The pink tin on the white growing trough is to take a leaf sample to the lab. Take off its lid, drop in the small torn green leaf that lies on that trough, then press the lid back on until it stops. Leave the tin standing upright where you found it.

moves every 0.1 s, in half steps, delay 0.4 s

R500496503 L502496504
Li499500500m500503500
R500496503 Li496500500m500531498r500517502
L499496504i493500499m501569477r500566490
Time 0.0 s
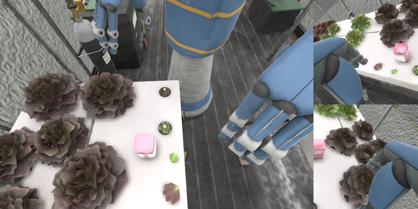C559 R470585376500600500427500431154t526483696i537667699m507668700r478668694e448481495 L554583289500600500573500569154t526517696i537333698m507332700r478331694e557469401

Li492500499m503584440r502592454
R500498506 L499496504i494499499m503558434r504575417
Li497500500m502523455r504533429
hold
Lm501502490r500500490
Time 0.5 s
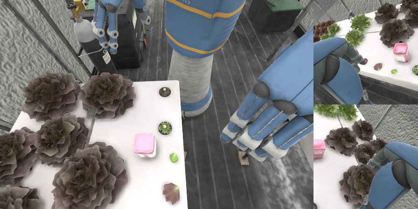C559 R470585376500600500427500431154t526483696i537667699m507668700r478668694e448481495 L554583289500600500573500569130t526517696i531334698m508390685r478382690e557469401

Lm501500493
hold
Ri501500500m501500500r500484502 Lm500500499
Ri503500500m502500500r500434490
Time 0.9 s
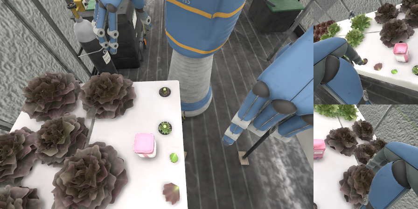C559 R470585376500600500427500431154t526483696i537667699m507668700r478668694e448481495 L554583289500600500573500569111t527518696i527333698m510430626r482436608e557469401

Ri504500500m503500500r502407454
Rm503500500r504424417
Rr504467429
hold
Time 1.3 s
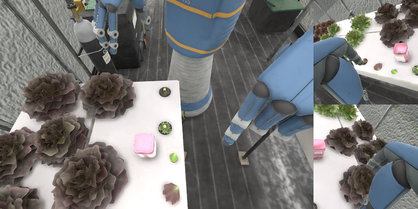C559 R470585376500600500427500431154t526483696i538667699m508668700r478656695e448481495 L554583289500600500573500569110t527518696i527333698m511430620r482436607e557469401

Rr500501490
Rt500501500i501498501m500499500 Lt500499500i500501500
R500502494500498500500t500509502i501487501m500491500r500500499 L494502503500498503500t500491502i500509502
R501510482500494500500t500514502i500485501m500488500 L487510502502496507500t500486502i500512502
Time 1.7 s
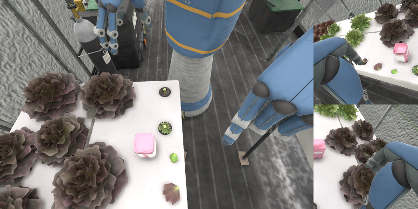C559 R470585376500600500427500431154t526482696i541667699m511668700r482564611e448481495 L554583289500600500573500569110t527518696i527333698m511430620r482436607e557469401

R503526453500488500500t500513501i500489499m500488500 L473528499506490514500t500487501i499510500
R503544423500480500500i500490499m500488500 L457548496511482524500t500492500i499502498
R504560397499474499500t500504500i500488500m500488500 L445564495514476532500i500501497
R502570381497470500500i500488500m500488500 L436576495515474536500i500506499
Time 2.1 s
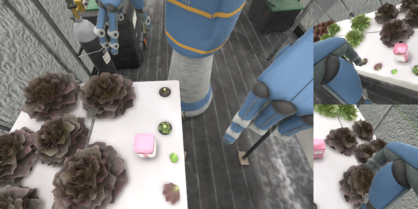C559 R470585376500600500427500431147t526487697i542657700m511662700r482565607e448481495 L553583289499600500572500569100t526513697i527345701m511430620r482436607e557469400

R503574374497470500500t500504498i500494500m500489500 L433578495515472539500t500496498i500511500
R503574374494468500500t500510500i500497500m500495500 L431578498515472539500t500489500i500512500
R505572375494468500500t500512500m500497500 L431578498517470541500t500488500i500504500
R505572373493468502500t500504501i500497501m500497500 L431580498517470541500t500488500i500504500
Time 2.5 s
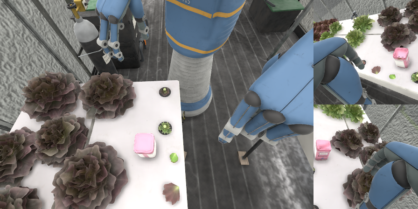C559 R470591365500600502435502424119t527499699i542642699m511646700r482564607e447490484 L547591288488599505566504575084t527501699i527352700m511430620r482436607e559471394

R503574371493468502500t500515500i500491500m500490499r500501496 L431580498517470541500t500496500i500506500m500500499r500500499
R503576371493468502500t500501500i500499500m500499500r499500500 L431584498515472539500t501485500i502521499m500500495r500499496
R503574371492470500500t501515499i500495499m500495499r500500498 L431584498515472539500t500498500i500502500m499500500r501500500
R503572374492470500500t500496499i500505500m500505500r500500502 L429584499515472539500i499493500m500500502r500500502
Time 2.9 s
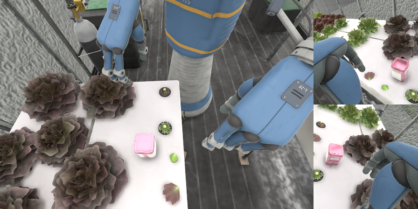C559 R471603345500600503448503415102t527509698i542637700m511638700r482564607e447504470 L535603287468594511553509584068t527490698i527363700m511430620r482436607e563475384

R502564390492474500500 L429582499517470541500i499489500
R502550414492478500500i500505500r500500502 L429584499517470541500
R501534443 L429586499517470541500
L428586501515470539500e485608417
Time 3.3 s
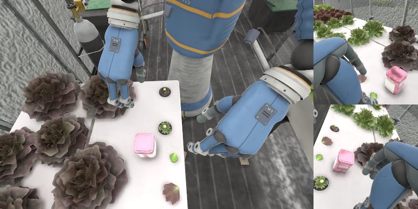C559 R471614326500600504463503407086t527520698i542631699m511632699r481565605e451522457 L523615286448584513539510592053t527481698i527373700m510430618r482435605e565483373

L428584501515470539500e481614421
L429584502515470539500e476618426
R499496504 L438574502514474535500e481612436
L449560502512478528500
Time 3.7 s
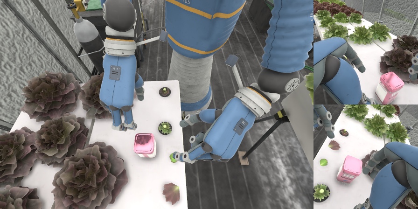C559 R472623312500600503474503404098t526513698i542636699m511637699r482565607e455535450 L511627286430571511523507597060t527484698i527366700m511430620r482435607e565494361

L466540501508486518500
L480520503505492510500
hold
hold
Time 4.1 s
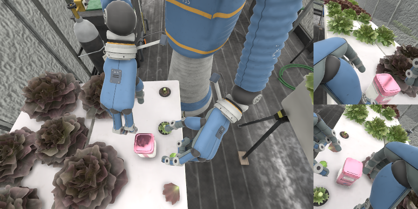C559 R472623311500600500474500403098t526513698i542636699m511637699r482565607e455535450 L500639285417555505508503600061t527484698i527366700m511430620r482435607e562509352

R502496504
hold
hold
hold
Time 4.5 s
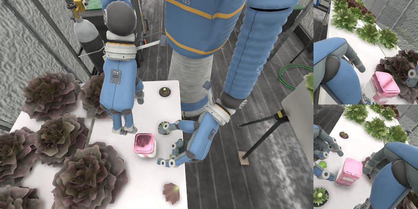C559 R472623311500600500474500403098t526513698i542636699m511637699r482565607e455535450 L497643285413550503503500600061t527484698i527366700m511430620r482435607e562513350

R500496506
L500492506
hold
L500492506
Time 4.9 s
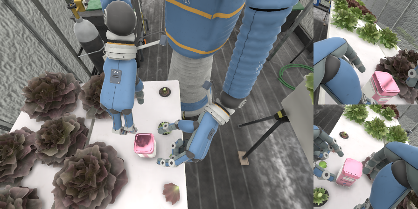C559 R472623311500600500474500403098t526513698i542636699m511637699r482565607e455535450 L497643285414550503503500600061t527484698i527366700m511430620r482435607e562513350

hold
hold
L489500503
L476508505t500496500i500504500
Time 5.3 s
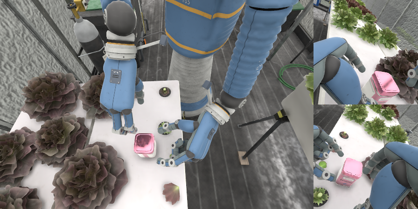C559 R472623311500600500474500403098t526513698i542636699m511637699r482565607e455535450 L497643285414550503503500600061t527484698i527366700m511430620r482435607e562512350

L458518507t500491500i500506500m500500498r500500498
L445526509t500497500i500503500m499500500r500501500
L437530509m500500501
L435532508500498500500m500500501r500500501
L442528506
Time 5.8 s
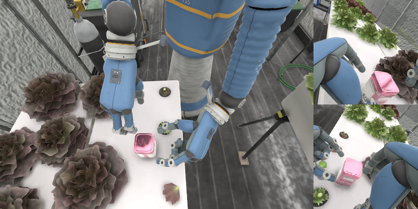C559 R472623311500600500474500403098t526513698i542636699m511637699r482565607e455535450 L495643285414550503503500600057t527482698i527368700m511430620r482435607e560514350

L453524506
L469514504
hold
L494500503
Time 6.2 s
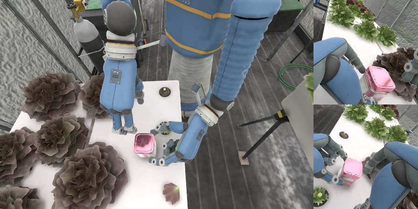C559 R471623311500600500474500403098t526513698i542636699m511637699r482565607e455535450 L486648286413550503504500600054t527480698i527370700m511430620r482436607e555519351

Lt500496500i500504500
Lt500495500i500505500
Lt500495500i500505500
Lt500496499i500505497
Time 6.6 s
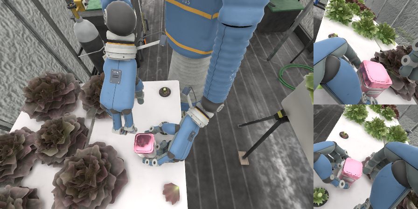C559 R472623311500600500474500403098t526513698i542636699m511637699r482565607e455535450 L481651286413550503503500600055t527480698i527370700m511430620r482436607e552521351

Lt499496496i500505494
Lt500496495i501504493
Lt501487500i502513501m500500497r500500498
Lt502472499i503526500m500501495r500500495
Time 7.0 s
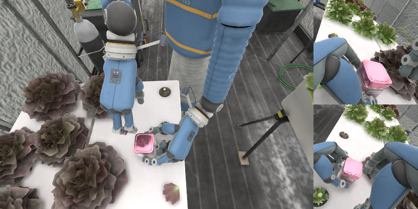C559 R472623311500600500474500403098t526513698i542636699m511637699r482565607e455535450 L481651286413550503503500600047t527476698i527375699m511430620r482436607e552521351

Lt504459494i505538494m500501495
Li505538491m500500495r500500495
Lt504458490i506538487m500500495r500500495
Lm500500495r500499495
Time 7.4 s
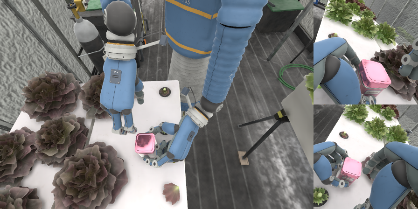C559 R471623311500600500474500403098t526513698i542636699m511637699r482565607e455535450 L481651286413550502503500600043t526473696i527379697m511430618r482435606e552521351

Lm500500495r500499496
Lm500500495r500499496
Li505537489m500500495r500499496
L500494506m501499496r500499496
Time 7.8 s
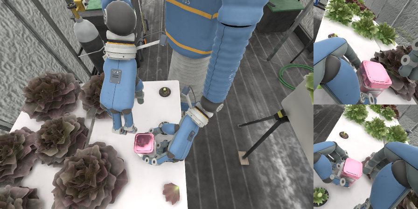C559 R471623311500600500474500403098t526513698i542636699m511637699r482565607e455535450 L481651286413550502503500600041t527472698i527380697m511430611r482435598e552521351

L498486511499502501500e492508500
L495480520500506500500m500498497r500498498
L490474537499510501500
L483474553500514500500
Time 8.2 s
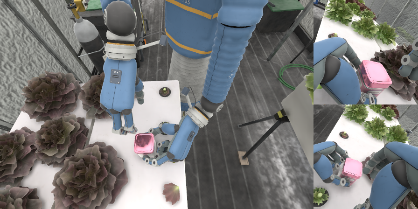C559 R472623311500600500474500403098t526513698i542636699m511637699r482565607e455535450 L481651286413550503503500600041t528472698i527380696m511430605r481434593e552521351

L478480573500520500500
L474488586500524500500
L472492589500526500500
L473498584499524501500e486512503
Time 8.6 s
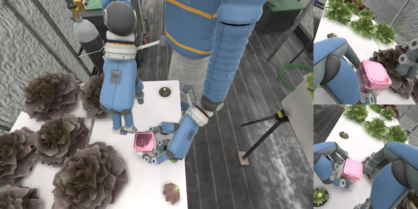C559 R471623311500600500474500403098t526513698i542636699m511637699r482565607e455535450 L480649289413550505506500600042t527472698i527380696m511428601r481432591e551519353

L478502570499520501500e486518500
L483508553501514501500e486526498
L490514537501510501500
L492514526501508501500
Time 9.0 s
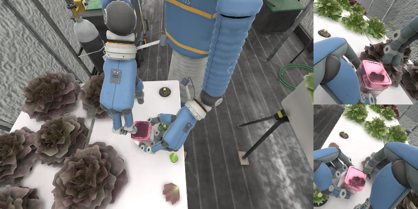C559 R471623311500600500474500403098t526513698i542636699m511637699r482565607e455535450 L477648301415550514516500599042t527472698i527380696m511428601r481432591e550517354

L496512519
hold
hold
L500498506
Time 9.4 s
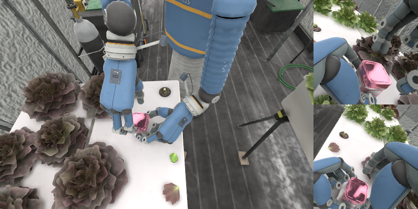C559 R471623311500600500474500403098t526513698i542636699m511637699r482565607e455535450 L474650309416550520523500597042t527472698i527380696m511428601r481432591e548519354

hold
hold
R502508504500498500500t500503500i500497500m500497500
R503520503500496500500t500507500m500498500r500500499
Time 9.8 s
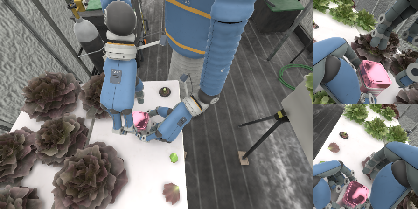C559 R472623311500600500474500403098t526513698i542636699m511637699r482565607e455535450 L474651310416550522525500597042t527472698i527380696m511428601r481432591e548520354

R504536504500494500500t500503500m500498500r500499500
R503546503500494500500t500505500i500498500m500498500r500500499
R502550504t500499500r500500501
R502550504
R502544507
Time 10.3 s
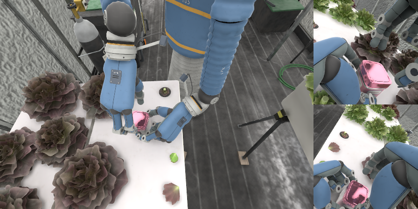C559 R472625311500600500475500403092t527517698i542634699m511635699r482565606e455537450 L474651311416550522525500597042t527472698i527380696m511428601r481432591e548520354

R503536506
R503522506
R500512506
hold
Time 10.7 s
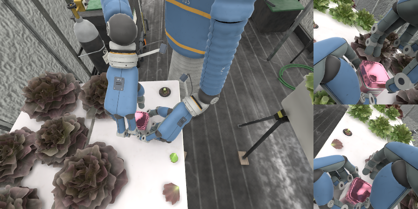C559 R472633311500600501477501403090t527517698i542633699m511633699r482565607e455541449 L474651311416550522525500597042t528472698i527380696m511428601r481432591e548520354

Rt500505500i500495500m500496500
hold
Rt500505500i500495500m500495500
R502496504t500499500i500495500m500495500
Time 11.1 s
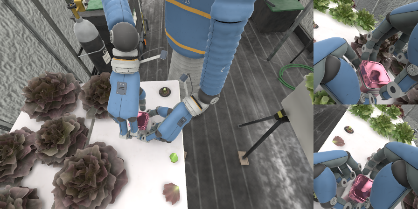C559 R472637311500600500477500403090t527517698i542633699m511633699r482565607e455543448 L474651311416550522525500597042t528472698i527380696m511428601r481432591e548520354

Rt500499500i500495500
Ri500500501m500496500
Ri500501500m501496500
Rt500509500i500496500m500498500r500500499
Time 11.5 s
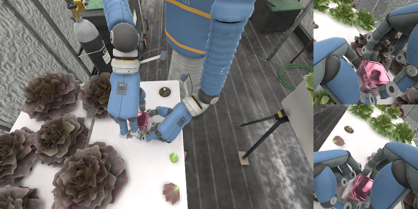C559 R472637311500600500477500403081t527521698i542627699m511628699r482565607e454543448 L474651311416550522525500597042t528472698i527380696m511428601r481432591e548520354

Rt501525498i499488498m500491498r500500496
Rt503539494i499481497m499483496r500500495
Rt503542492i498480497m499481495r500500495 Lt502458490i506536490r500499499
Rt503543491i498477496m499478494r500500495
Rr500500495
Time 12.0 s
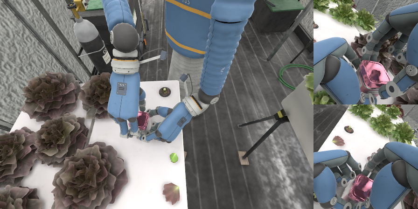C559 R472637311500600500477500403078t526521698i542624700m511625700r482565606e455543448 L474651311416550522525500597042t528472698i527380696m511428601r481432591e548520354

Rr500501495
Rr500501496
Rr500501496
Rr500501496
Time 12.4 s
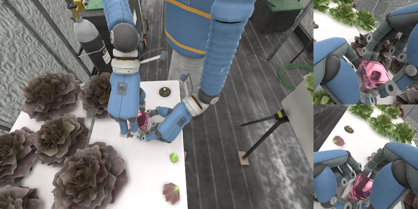C559 R472637311500600501477501403075t526523698i541624700m510624699r482565599e455543448 L474651310416550522525500597042t528472698i527380696m511428601r481431590e548520354

hold
Rr500502498
R502496507
R500494508r500502499
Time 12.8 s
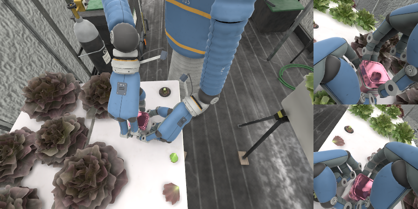C559 R472637311500600500477500403075t526523698i541624700m510624699r482566594e455543448 L474651310416550522525500597042t528472698i527380696m511428601r481431590e548520354

hold
hold
R502494507
hold
hold
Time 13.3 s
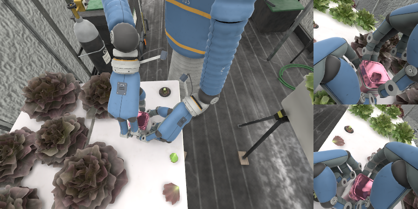C559 R472637311500600500477500403075t526523698i541624700m510624699r481569591e454542449 L474651311416550522525500597042t528472698i527380696m511428601r481431590e548520354

R500492506
R500486506 L500500503
R500480506 L500502503
R502472504
R502464504
R502464507 L500502503
R500466506
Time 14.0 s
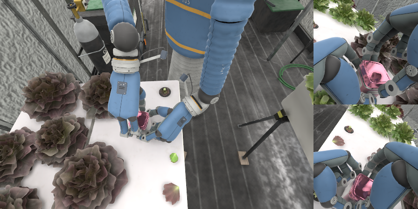C559 R472637311500600500477500403075t527523698i541624700m510624699r481569590e454542449 L474651311416550522525500597042t528472698i528380696m511428601r481431590e548520354

R499460504
R500456503
R500464503
hold
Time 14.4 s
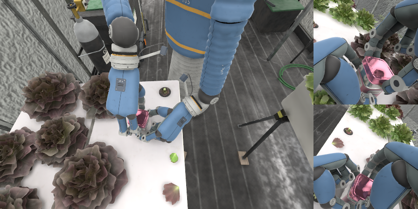C559 R472632311500600500477500403075t526523698i541624700m510624699r481569590e454540449 L474651311416550522525500597042t528472698i528380696m511428601r481431590e548520354

hold
hold
R500494506
hold
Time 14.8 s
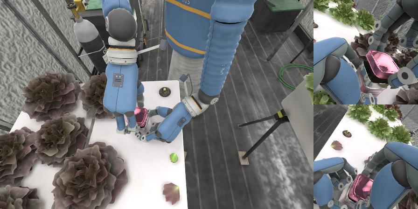C559 R472627311500600500477500403075t526523698i541624700m510624699r481569590e454538450 L473651311416549522525500597042t528472698i528380696m511428601r481431590e548520354

R499494507 Lt501468494i503528494
R493484513 L502498504t500489499i501510499
R485472522 L502494504t501501501i500499502
R466452539 Lt501502501i500498504
R447438560e450458544 L503492503t500502500i500497503
R427438580500502500500e433452560 L516484498t499503500i500497501
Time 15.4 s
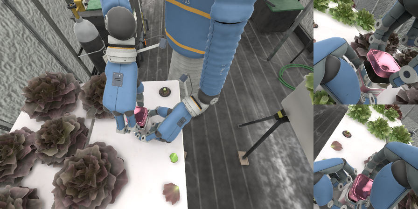C559 R472626311500600500477500403075t526523698i541624700m510624699r481569590e454537450 L473651311416550522525500597043t529472698i528380696m511428601r481431590e548520354

R414448595 L532474495t498507499i500493500m500502508r500503507
R407464602501504499500 L559460487t498505500i499494500m500501509r500505510
R408476600 L579454481499498499500t499498498i499505496m500501517r500504515
R422482586 L590464469500490492500t501487491i501511489e535464497
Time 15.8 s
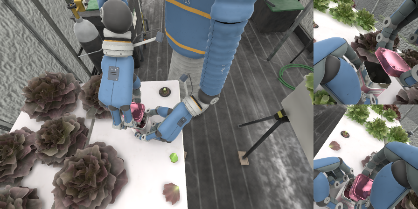C559 R467621316499600500477499403075t526523698i541624700m510624699r481569590e447529457 L474651311416550522525500597048t529476698i528376700m511428601r481431590e548520354

R440488567 L591482462499480483500t501485484i502512484e513462512
R463492542 L588500453501470476500t500492488i501504491e488466527
L585514451500462470500t499501498i501504491
L583520446500460467500t500499497i501503494
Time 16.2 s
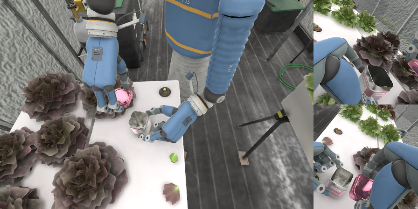C559 R454615330500600498476498403075t526523698i541624700m510624699r481569590e434522470 L482646308416550521524500597048t527477697i527377697m511430616r482436603e555514353

L582524445500458465500t501496494i500500501
R500496506 L580524444499458463500t501491494i500504502m500500497r500499498e432488554
L580524444499456463500t501499497i501501497m499500500r500499500e418500561
L580524444499456463500t500498499i500502499e409512565
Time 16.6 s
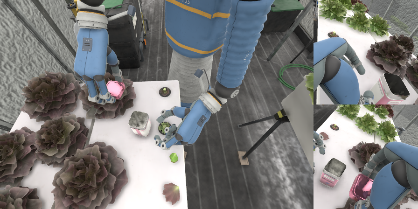C559 R448614337500600499476499403075t526523698i541624700m510624699r481569590e430522475 L495647301420560510510498599033t528467685i530387681m511430620r481436606e553508358

L576524445499458463500t501492498i501508497m500500497r500500498
L565520454499462469500t501500498i500499500m501500500r500501501
L550514464499470475500t501497499i501504497m501500498r500500498
L532508478t500505499i500495499m500500502r500500502
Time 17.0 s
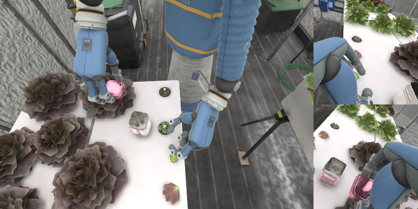C559 R448614337500600500475500403075t526523698i541624700m510624699r481569590e430521475 L508652291432573494489498599026t529461679i530389680m510430619r481435606e544506365

hold
L507500498498494493500i499496500
Lt500502500m500500501
hold
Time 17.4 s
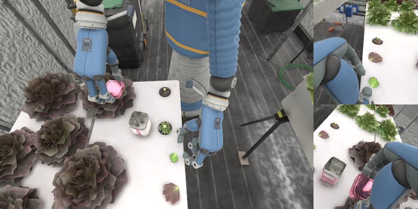C559 R448614337500600500475500403075t526523698i541624700m510624699r481569590e430522475 L518656283445582483471500596021t530458677i531392678m511430618r481435605e535508373

hold
L487498496
L474502489
L453508480
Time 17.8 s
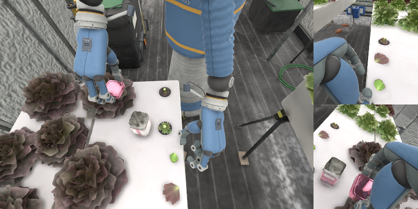C559 R448614337500600500475500403075t526523698i541624700m510624699r481569590e430521475 L520657282449584481468501595027t530462676i530388678m511430619r481435607e532509375

L440512476
L437518476
L447522480e465552503
L464528488e469554498
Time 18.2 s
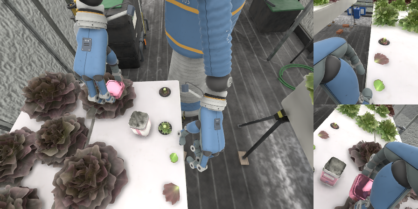C559 R448614337500600500475500403075t526523698i541624700m510624699r481569590e430522475 L518657281449584481467502595027t530462676i530388678m511430620r481435607e531510375

L481528494497500500500
L493530499
L499528501
L500520503
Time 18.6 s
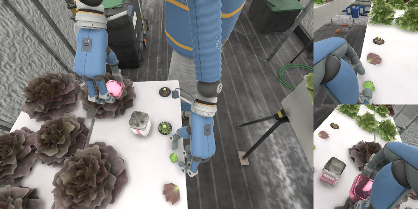C559 R448614337500600500475500403075t526523698i541624700m510624699r481569590e430521475 L509661277449584481467501595027t530462676i530388678m511430620r481435607e527515376

hold
Lt499497500i500504500
Lt499496500i501505500
hold
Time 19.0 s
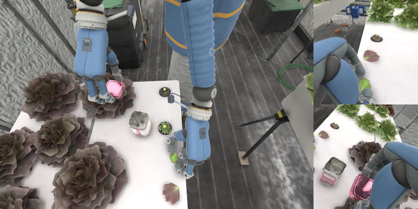C559 R448614337500600500475500403075t526523698i541624700m510624699r481569590e430521475 L508666276449584481468502595027t530462676i530388678m511430620r481435607e525520375

Lt499494501i501504501
Lt498494501i500504501
Li500504501
Lt498497500i500505500
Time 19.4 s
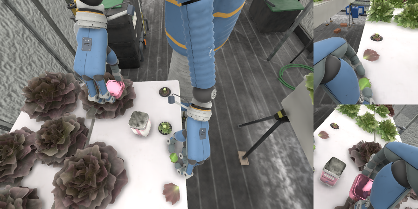C559 R448614337500600500475500403075t526523698i541624700m510624699r481569590e430522474 L507666276449584481468502595023t531460675i531392678m511430620r481435607e526520375

Lt498501500i500501499r500500499
Lt498499499i500502498m500500496r500500496
Li500502499m500501495r500500495
Lt498498500i500503500m500501495r500500495
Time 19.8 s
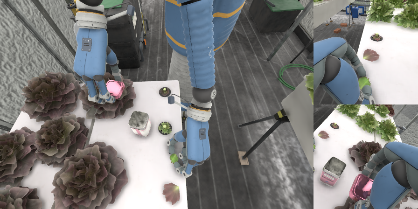C559 R448614337500600500475500403075t526523698i541624700m510624699r481569590e430522474 L507666276449584481467502595016t531455676i531396679m511430620r481435607e526520375

Lm500500495r500500495
Lm500500495r500499495
hold
Lm500499496r500498497
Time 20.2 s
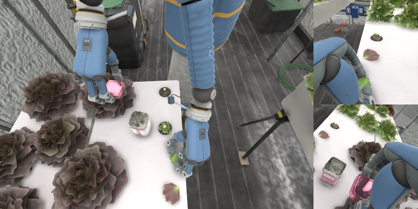C559 R448614337500600500475500403075t526523698i541624700m510624699r481569590e430522474 L507666276449584481467502595016t531456675i531397678m511431615r481435602e526520375

hold
L500500506
L500494506
hold
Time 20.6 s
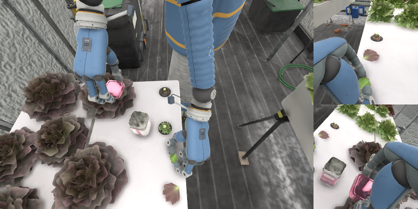C559 R448614337500600500475500403075t526523698i541624700m510624699r481569590e430522474 L507666276449584481467502595017t531456675i531397678m511430609r481434596e525520375

L500492506
L502492504
L502490504
Lt500497500i500503499
L500488503m500500501r500501501
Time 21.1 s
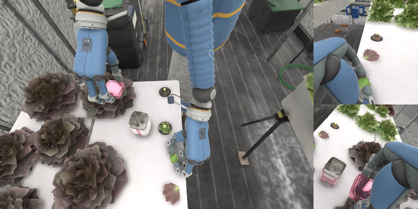C559 R448614337500600500475500403075t526523698i541624700m510624699r481569590e430522474 L507666276449584481467502595017t530456676i531397679m511429607r481433595e525519375

L499480504t501497499
L497470506m500500502r500501502
L493454510500502500500
L488438516501506499500
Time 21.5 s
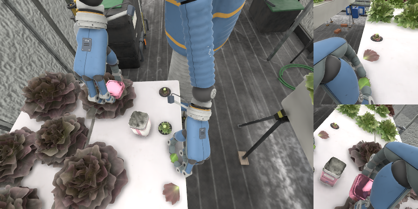C559 R448614337500600500475500403075t526523698i541624700m510624699r481569590e430521475 L507665276449584481467502595017t529456676i531397679m511429607r481433595e525519376

L478412523501510499500
L470386529500514497500e531414534
L464368535501516496500e541400544
L459360541501518496500e548396548
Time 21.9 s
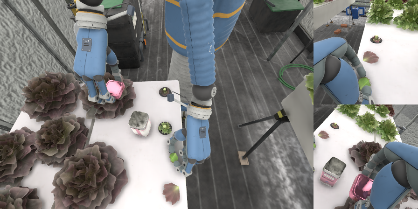C559 R448614337500600500475500403075t526523698i541624700m510624699r481569590e430521475 L507661277449584481468502595017t530456676i531397679m511429609r481434597e526514377

L445374553503522494500e550404547
L430398566504526496500e544422541
L412434582504532496500
L400466592503536494500m500500499r500500499
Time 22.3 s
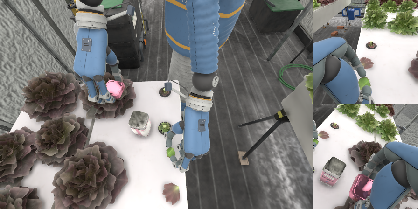C559 R448614337500600500475500403075t526523698i541624700m510624699r481569590e430521475 L503646281449585484473503596017t530456676i531397679m511429609r481434597e531500385

L391488598503538494500t501496499
L390498600503538494500m500500498r500499498
L398502594504534496500
L411506583503530497500
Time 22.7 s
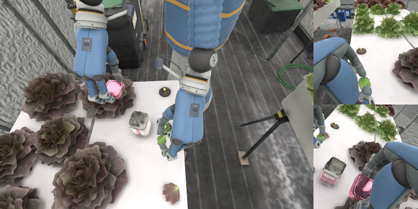C559 R448614337500600500475500403075t526523698i541624700m510624699r481569590e430522474 L493632290450586491486502599017t530456676i531397679m511429609r481434597e536488393

L437516561503522497500
L462526541
L484524520e482528481
hold
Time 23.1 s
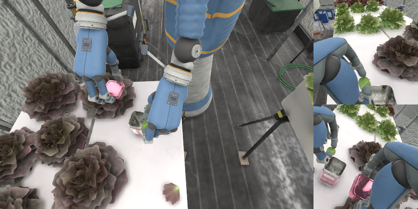C559 R448614337500600500475500403075t526523698i541624700m510624699r481569590e430522474 L477632305453588501504501600016t530455676i531397679m511429607r481433595e535487397

Lt500498499
Lm500500501r500501501
Lt500497499m500500502r500501502
L499496504
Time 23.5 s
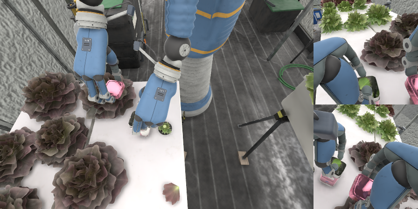C559 R448614337500600500475500403075t526523698i541624700m510624699r481569590e431521474 L471635311454589505511500599016t530455676i531397679m511429607r481433595e533489397

hold
hold
hold
L499496504
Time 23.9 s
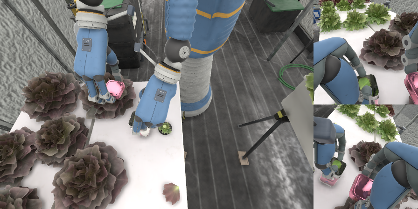C559 R448614337500600500475500403075t526523698i541624700m510624699r481569590e430521474 L471636311454589505512500599017t530456676i531397679m511430609r482434597e533489397

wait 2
Lt500499500i500501500
Lt501500500i500501500
Lt500502500i500498500
Lt500503500i500497500
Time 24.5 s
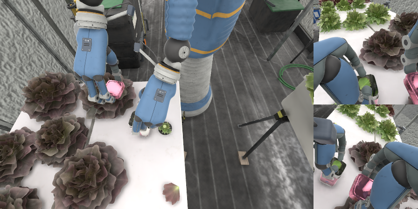C559 R448614337500600500475500403075t526523698i541624700m510624699r481569590e430521474 L471636311454589505512500599017t530456676i531397679m511429609r481434597e533489397

Lt499506500i499493500m500500502r500500502
Li499492500m500501506r500501505
Li499494499m500501507r500501507
Lm500500506r500501506
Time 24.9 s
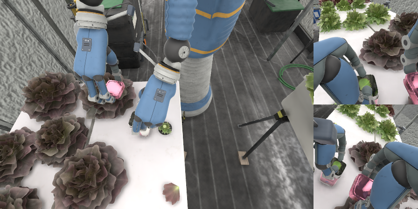C559 R448614337500600500475500403075t526523698i541624700m510624699r481569590e430521474 L471636311454589505512500599019t530457676i531396679m511429609r481434597e533489397

Lm500499504
Lr500500502
Lm500500502
hold
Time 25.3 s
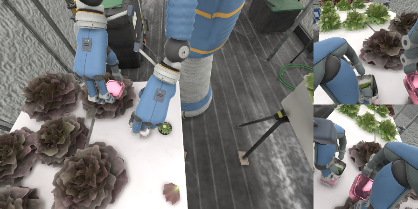C559 R448614337500600500475500403075t526523698i541624700m510624699r481569590e430521474 L471636311454589505512500599027t530462676i530388678m511430617r482435604e533489397

hold
R507500496497502500500 L508490500500502506500t499503508i497492515
R516504483496500499500 L518482498502502513500t498513520i497485521
R533514459491500495500 L539474493504504523500t500521519i498486515
R549522439487500493500 L559474490505506530500t498517511i499489506
R557532427484500491500 L573486486507508537500t498514504
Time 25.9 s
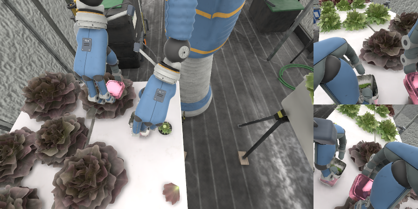C559 R448614337500600500475500403075t526523698i541624700m510624699r481569590e431521474 L471636311454589505512500599028t530462676i530387679m511430620r482435606e533489397

R557538425483500492500 L580492485508510544500t499508500e644524339
R553542432484500493500 L582504486509512546500t502502500
R546546442486500495500 L576516489510512548500t499498500
R537542455489500495500 L568532489510510548500t498497500
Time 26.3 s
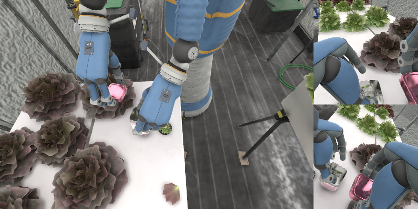C559 R452617330503600496475497403075t526523698i541624700m510624699r481569590e434526469 L475632310445583507513500599057t529482698i526368699m511430620r482435606e544486386

R526536467490500496500 L559546493510510545500
R515522481 L545552496510508539500
L532544498507506531500
L520528499505504521500
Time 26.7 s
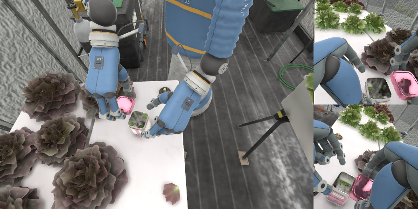C559 R460623319506599490475492404075t526523698i541624700m510624699r481569590e438532462 L486632307429569514519500598062t528486698i526366700m511430620r482435606e566492363

R500498506
R500496506499500499500 L503502503
hold
L500498503
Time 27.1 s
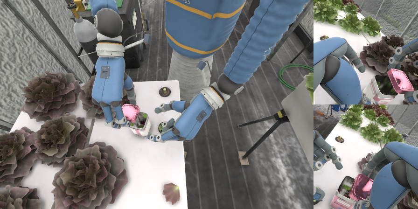C559 R463627315507599487475489404075t526523698i541624700m510624699r481569590e439535461 L491639306418553520523500597060t527484698i526366700m511430620r482435606e579507347

hold
hold
hold
L502496504
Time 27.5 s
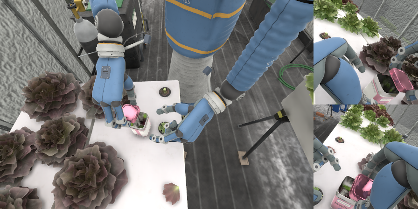C559 R463627315508599486475488404075t526523698i541624700m510624699r481569590e439535461 L492640306416550521524500597060t527484698i526366700m511430620r482435606e581509345

hold
L502496504
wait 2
R509504503
R518510501500502500500
R530520498
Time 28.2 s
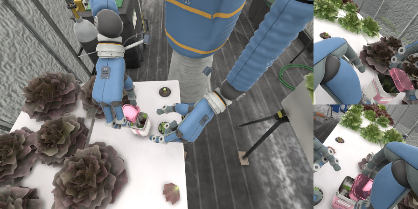C559 R463627315508599486475489404075t526523698i541624700m510624699r481569590e439535461 L492640306416550521524500597060t527484698i526366700m511430620r482435606e581509345

R535524495
R534520496
R531512496
R527506498
R521500498
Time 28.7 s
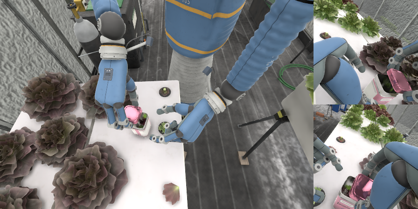C559 R466630314508599486474489404075t526523698i541624700m510624699r481569590e441536459 L492640306416550521524500597060t527484698i526366700m511430620r482435606e581509345

R514498497
R507498496
R503498494501500501500
R501500493503500503500
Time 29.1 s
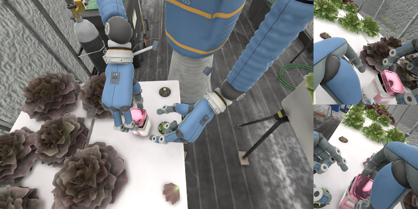C559 R470632313508599486474489404075t526523698i541624700m510624699r481569590e443537457 L492640306416550521524500597060t527484698i526366700m511430620r482435606e581509345

R503504491510500507500
R504508490517502511500
R507512493520502514500
R507510496519500512500
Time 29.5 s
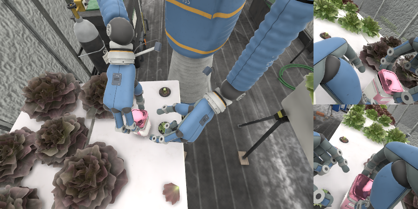C559 R471633312508599487474489404075t526523698i541624700m510624699r481569590e445538455 L492640306416550521524500597060t527484698i526366700m511430620r482435606e581509345

R506506500513500510500
hold
hold
hold
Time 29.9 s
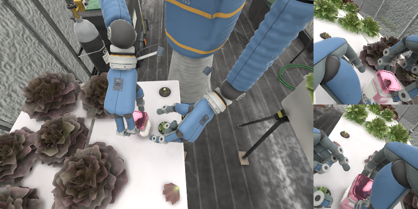C559 R471635310503600497474498403075t526523698i541624700m510624699r481569590e452541450 L492640306416550521524500597060t527484698i526366700m511430620r482435606e581509345

hold
hold
R502502504
R502508504
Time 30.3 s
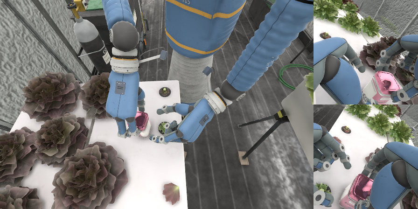C559 R471635310500600500474500403075t526523698i541624700m510624699r481569590e455542448 L492640306416550521524500597060t527484698i526366700m511430620r482435606e581509345

R502514504
R500518506
R500520506
R500526506
R500532506
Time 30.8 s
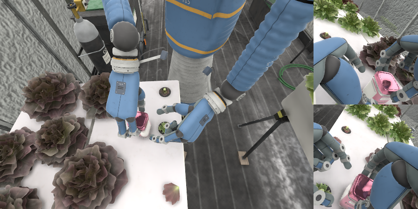C559 R471636310500600500474500403075t526523698i541624700m510624699r481569590e455543448 L492640306416550521524500597060t527484698i526366700m511430620r482435606e581509345

R500536506
hold
R500534506
hold
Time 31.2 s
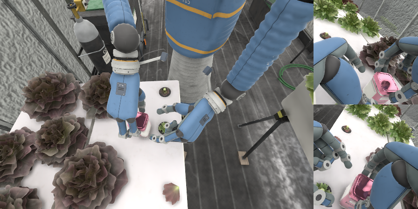C559 R471637310500600500474500403075t526523698i541623699m510624699r481569590e455544448 L492640306416550521524500597060t527484698i526366700m511430620r482435606e581509345

Rm500481496
hold
hold
R502518507
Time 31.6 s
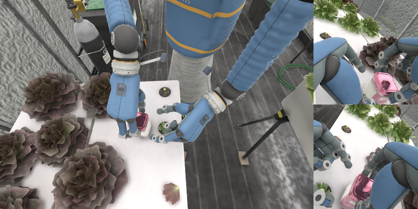C559 R471638310500600500474500403075t526522698i541622699m510623698r481569590e456545447 L492640306416550521524500597060t527484698i526366700m511430620r482435606e580509345

R502506507
R502492507
R502482507
R502480507
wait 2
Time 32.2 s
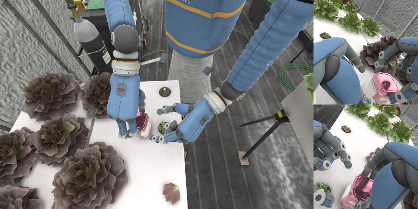C559 R471637310500600500474500403075t526522698i541622699m511622698r481569590e456544448 L492641306416550521524500597060t527484698i526366700m511430620r482435606e580509345

hold
hold
R500494506
hold
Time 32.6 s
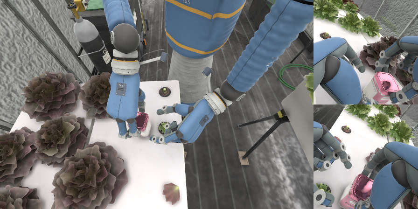C559 R471636310500600500474500403075t526522698i542622699m511623699r481569590e455542448 L492640306416550521524500597060t527484698i526366700m511430620r482435606e581509345

L497498503
R500498506 L486504506
R500502506 L469514507
R500506506 L449526510500502500500
R500508506 L434536512t500496500i500503500
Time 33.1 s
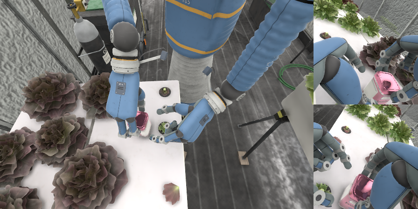C559 R471636310500600500474500403075t526522698i542622699m511623699r481569590e455542448 L492640306416550521524500597060t527484698i526366700m511430620r482435606e581509345

R502506504 L427540516t500491500i501509500m500500498r500500499
R502502504 L427540519t500497500i500503500m499500500r500500501e431554498
L434534520t500489499i501511499m500500498r500500498e434552501
L445530517t500502500i500497500m500500501r500500501e441546502
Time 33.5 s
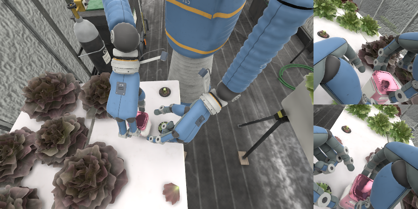C559 R471637310500600500474500403075t526522698i542622699m511623699r481569590e455543448 L486644307416550522525500597059t527484698i526367700m511430620r482435606e576512344

L462520514
Lt499506500
Lt500503500
Rt503534495i499484498m500485497 Lt500494500i500504500
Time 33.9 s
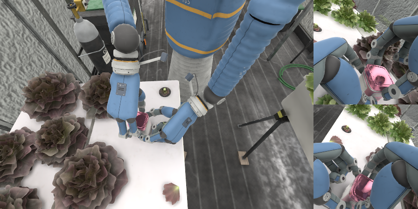C559 R471637310500600500474500403075t526522698i542622699m511623699r481569590e455543448 L476650309416550522525500597046t527475698i527376699m511430618r482435605e567519344

Rt501511499i500495499m500495499 L500496503t501493499i500505500
Rt500499500i500501500m500501500 Lt500494499
Rt500498500i500502500m500502500 Lt500496496i500505496
Rt500498500i500503500m500503500 Lt500502501i500505495
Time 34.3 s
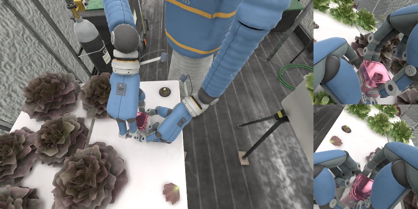C559 R471637310500600500474500403075t526522698i542622699m511623699r481569590e455543448 L474651310416550522525500597053t526479698i527371700m511430620r482435607e565520345

Rt500497500i500504500m500504500 Li501505491
Rt500493500i500510500m500510500r500497507 Lt500486501i501513501m500500498r500500498
Rm500508500r500498508 Lt502469496i503525500m500501495r500500495
Rt500498500r500499509 Lt503457490i505536495m500501495
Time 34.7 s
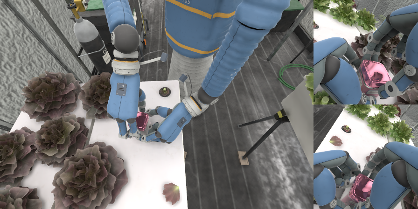C559 R471638310500600500474500403081t526519698i542625699m511626699r481569590e455543448 L474652310416550521525500597045t527475696i527378696m511430620r482435607e564520345

Rr500499508 Lt504459491i505538491m500500495r500500495
Rt500502500r500498507 Lt504459491i506538487m500500495r500500495
Lm500500495r500499495
Rr500499502 Lm500500495r500499496
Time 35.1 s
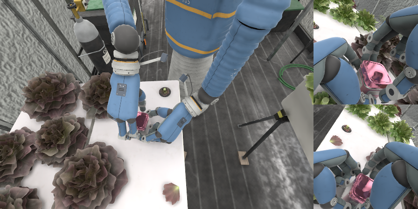C559 R471638310500600500474500403096t526513698i542635699m511634699r482567599e455543448 L474651310416550521525500597042t526473698i527381698m511431615r482435602e565520345

Rr500500501 Li505537488m500500495r500499496
Lt503458490m501500495r500499496
Lm501499496r500499496
hold
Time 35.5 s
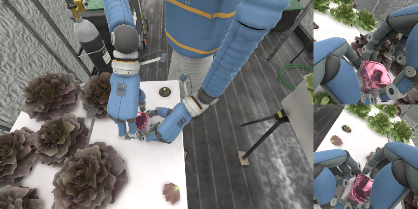C559 R471638310500600500474500403094t526515698i542635699m511635699r482565606e455543448 L473651310416550521525500597042t527473698i528381696m511431609r482434596e565520345

R502492504t500496500i500504500m500504500 Li506536489m500498498r500498498
R502478504t500492500i500508500m500508500
R502458507 L500496503
R499430513
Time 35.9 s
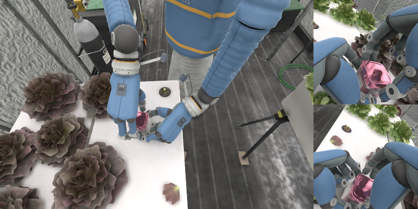C559 R471638310500600500474500403094t526515698i542635699m511635699r482565606e455543448 L474651310416550521525500597042t526473698i527382696m512430603r481433592e565520345

R495408526 L500494503
R490396551 L503488497499498501500
R484392581e454418552 L507480487499496501500
R479396604 L512474470499490501500
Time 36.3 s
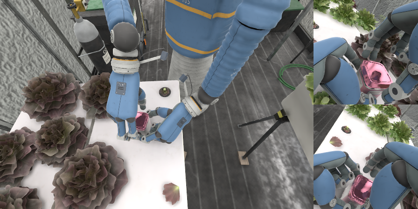C559 R471634310500600500474500403109t526507698i542642699m511642699r482565606e455541449 L474651310416550522525500597043t527473698i527381696m511428602r481431590e565520345

R477402615 L517474453500486500500
R479416604 L524480437500480500500
R484436581 L529486423500476500500
R490460551 L529492420499476501500
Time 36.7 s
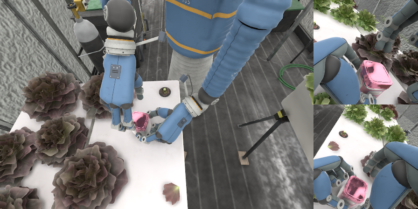C559 R470619319500600498474498403110t526507698i542643699m511642699r482565606e448527457 L474650308416550520523500597043t526473698i527381696m511428602r481431590e566519345

R495480528 L527496421500476500500
L522504438500480500500t505459491m500500499
L517508456
L512512473499490499500e481530494
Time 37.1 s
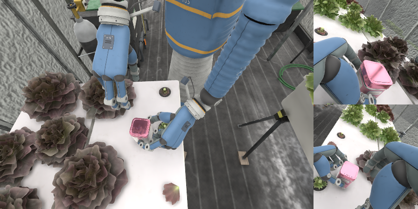C559 R467608332500600497474497403110t526507698i542643699m511642699r482565606e440516468 L478648297414550511513500599043t526473698i527381696m511428602r481431590e568518344

L508514483497492500500
hold
L503504497
hold
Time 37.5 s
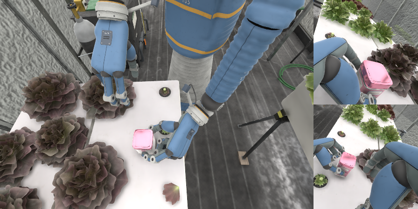C559 R467608333500600500474500403110t526507698i542643699m511642699r482565606e440515469 L480650288413550505505500600043t526473698i527381696m511428601r481431590e569520343

hold
hold
hold
L500498503t504469495i504528493
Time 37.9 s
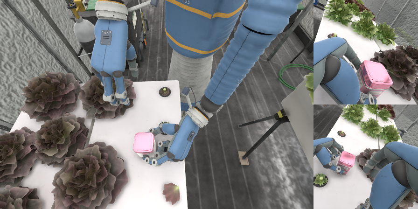C559 R467608333500600500474500403110t526507698i542643699m511642699r482565606e440515469 L481651286413550502503501600043t526473698i527381696m511428601r481431590e567522343

Lt501489499i501510498
Lt500501501i500499502
Lt500502501i500498504
Lt500502500i500497503
Lt499503500i500497502
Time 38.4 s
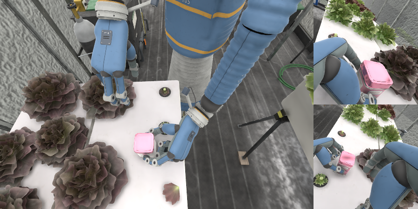C559 R467608333500600500474500403110t526507698i542643699m511642699r482565606e440515469 L481651286413550502503500600043t527474698i527381696m511428601r481431590e567522343

Lt499508499i500490500m500502508r500503507
Lt499506499m499501509r500504510
Lm499499511r500503510
Li499498500m499500510r500501508
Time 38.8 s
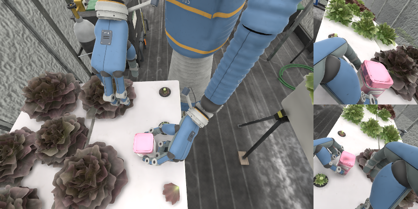C559 R467608333500600500474500403110t526507698i542643699m511642699r482565606e440515469 L481652286413550502503500600048t527477699i527378699m511428601r481431590e567522343

Lm500501508r500500506
Lm500501505
L502494504t500503500i500497500
L516486504t500510500i500490500
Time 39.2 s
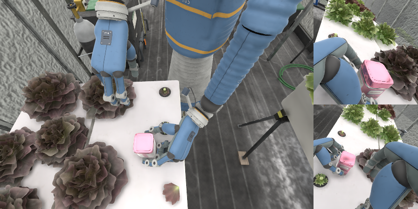C559 R467608333500600500474500403110t526507698i542643699m511642699r482565606e440515469 L481652286413550502503501600059t526483698i527368699m511429613r482435601e567522343

L535474503
L561458502
L579442500
L586422502
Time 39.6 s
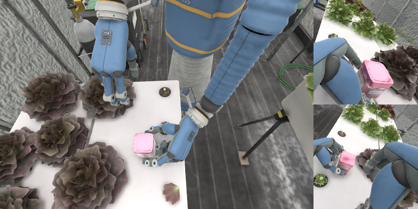C559 R467608333500600500474500403110t526507698i542643699m511642699r482565606e440515469 L481652286413550502503501600061t526485698i526366699m511430619r482435606e567522343

L585402500e578424516
L575380502
L565368504
L551378504
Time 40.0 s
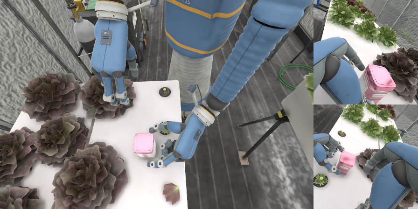C559 R467608333500600500474500403110t526507698i542643699m511642699r482565606e440515469 L489646286413550501502501600073t526493698i526358699m511430619r482435606e575515343

L537400505
L523436502
L511464502
hold
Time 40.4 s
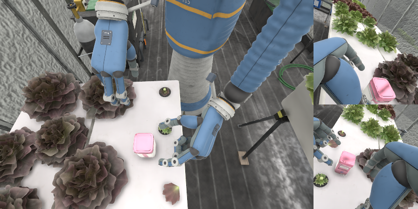C559 R467608333500600500474500403110t526507698i542643699m511642699r482565606e440515469 L501630285413550501502501600073t526493698i526358699m511430619r482435606e587499349

hold
hold
hold
L500494503500500500500
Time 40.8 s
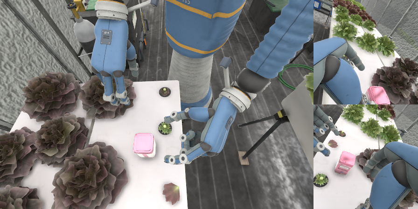C559 R467608333500600500474500403110t526507698i542643699m511642699r482565606e440516469 L505620285414550502502500600073t526493698i526358699m511430619r482435606e592494353

hold
L500496503
hold
hold
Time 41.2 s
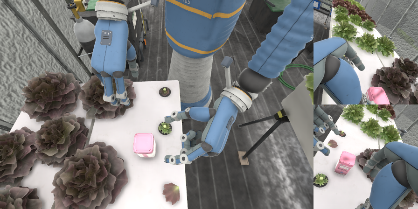C559 R467608333500600500474500403110t526507698i542643699m511642699r482565606e440515469 L505620285413550502503500600073t526493698i526358699m511430619r482435606e593494353

hold
hold
hold
hold
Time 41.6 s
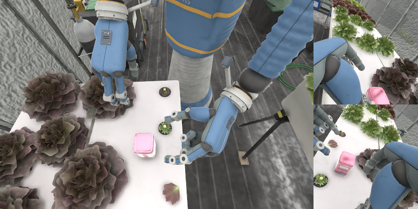C559 R467608333500600500474500403110t526507698i542643699m511642699r482565606e440515469 L505620285413550502503500600073t526493698i526358699m511430619r482435606e593493353

hold
hold
hold
hold
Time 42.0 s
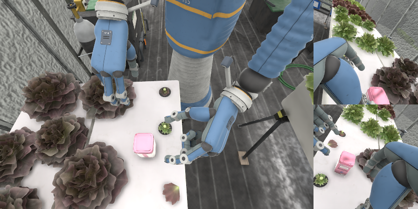C559 R467608333500600500474500403110t526507698i542643699m511642699r482565606e440515469 L505620285413550502503500600073t526493698i526358699m511430619r482435606e593493353

hold
hold
hold
hold
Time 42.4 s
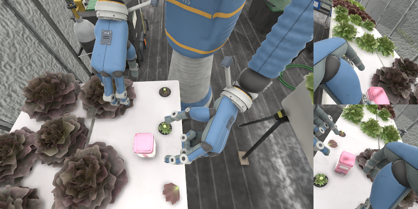C559 R467608333500600500474500403110t526507698i542643699m511642699r482565606e440515469 L505620285413550502503500600073t526493698i526358699m511430619r482435606e593493353

done
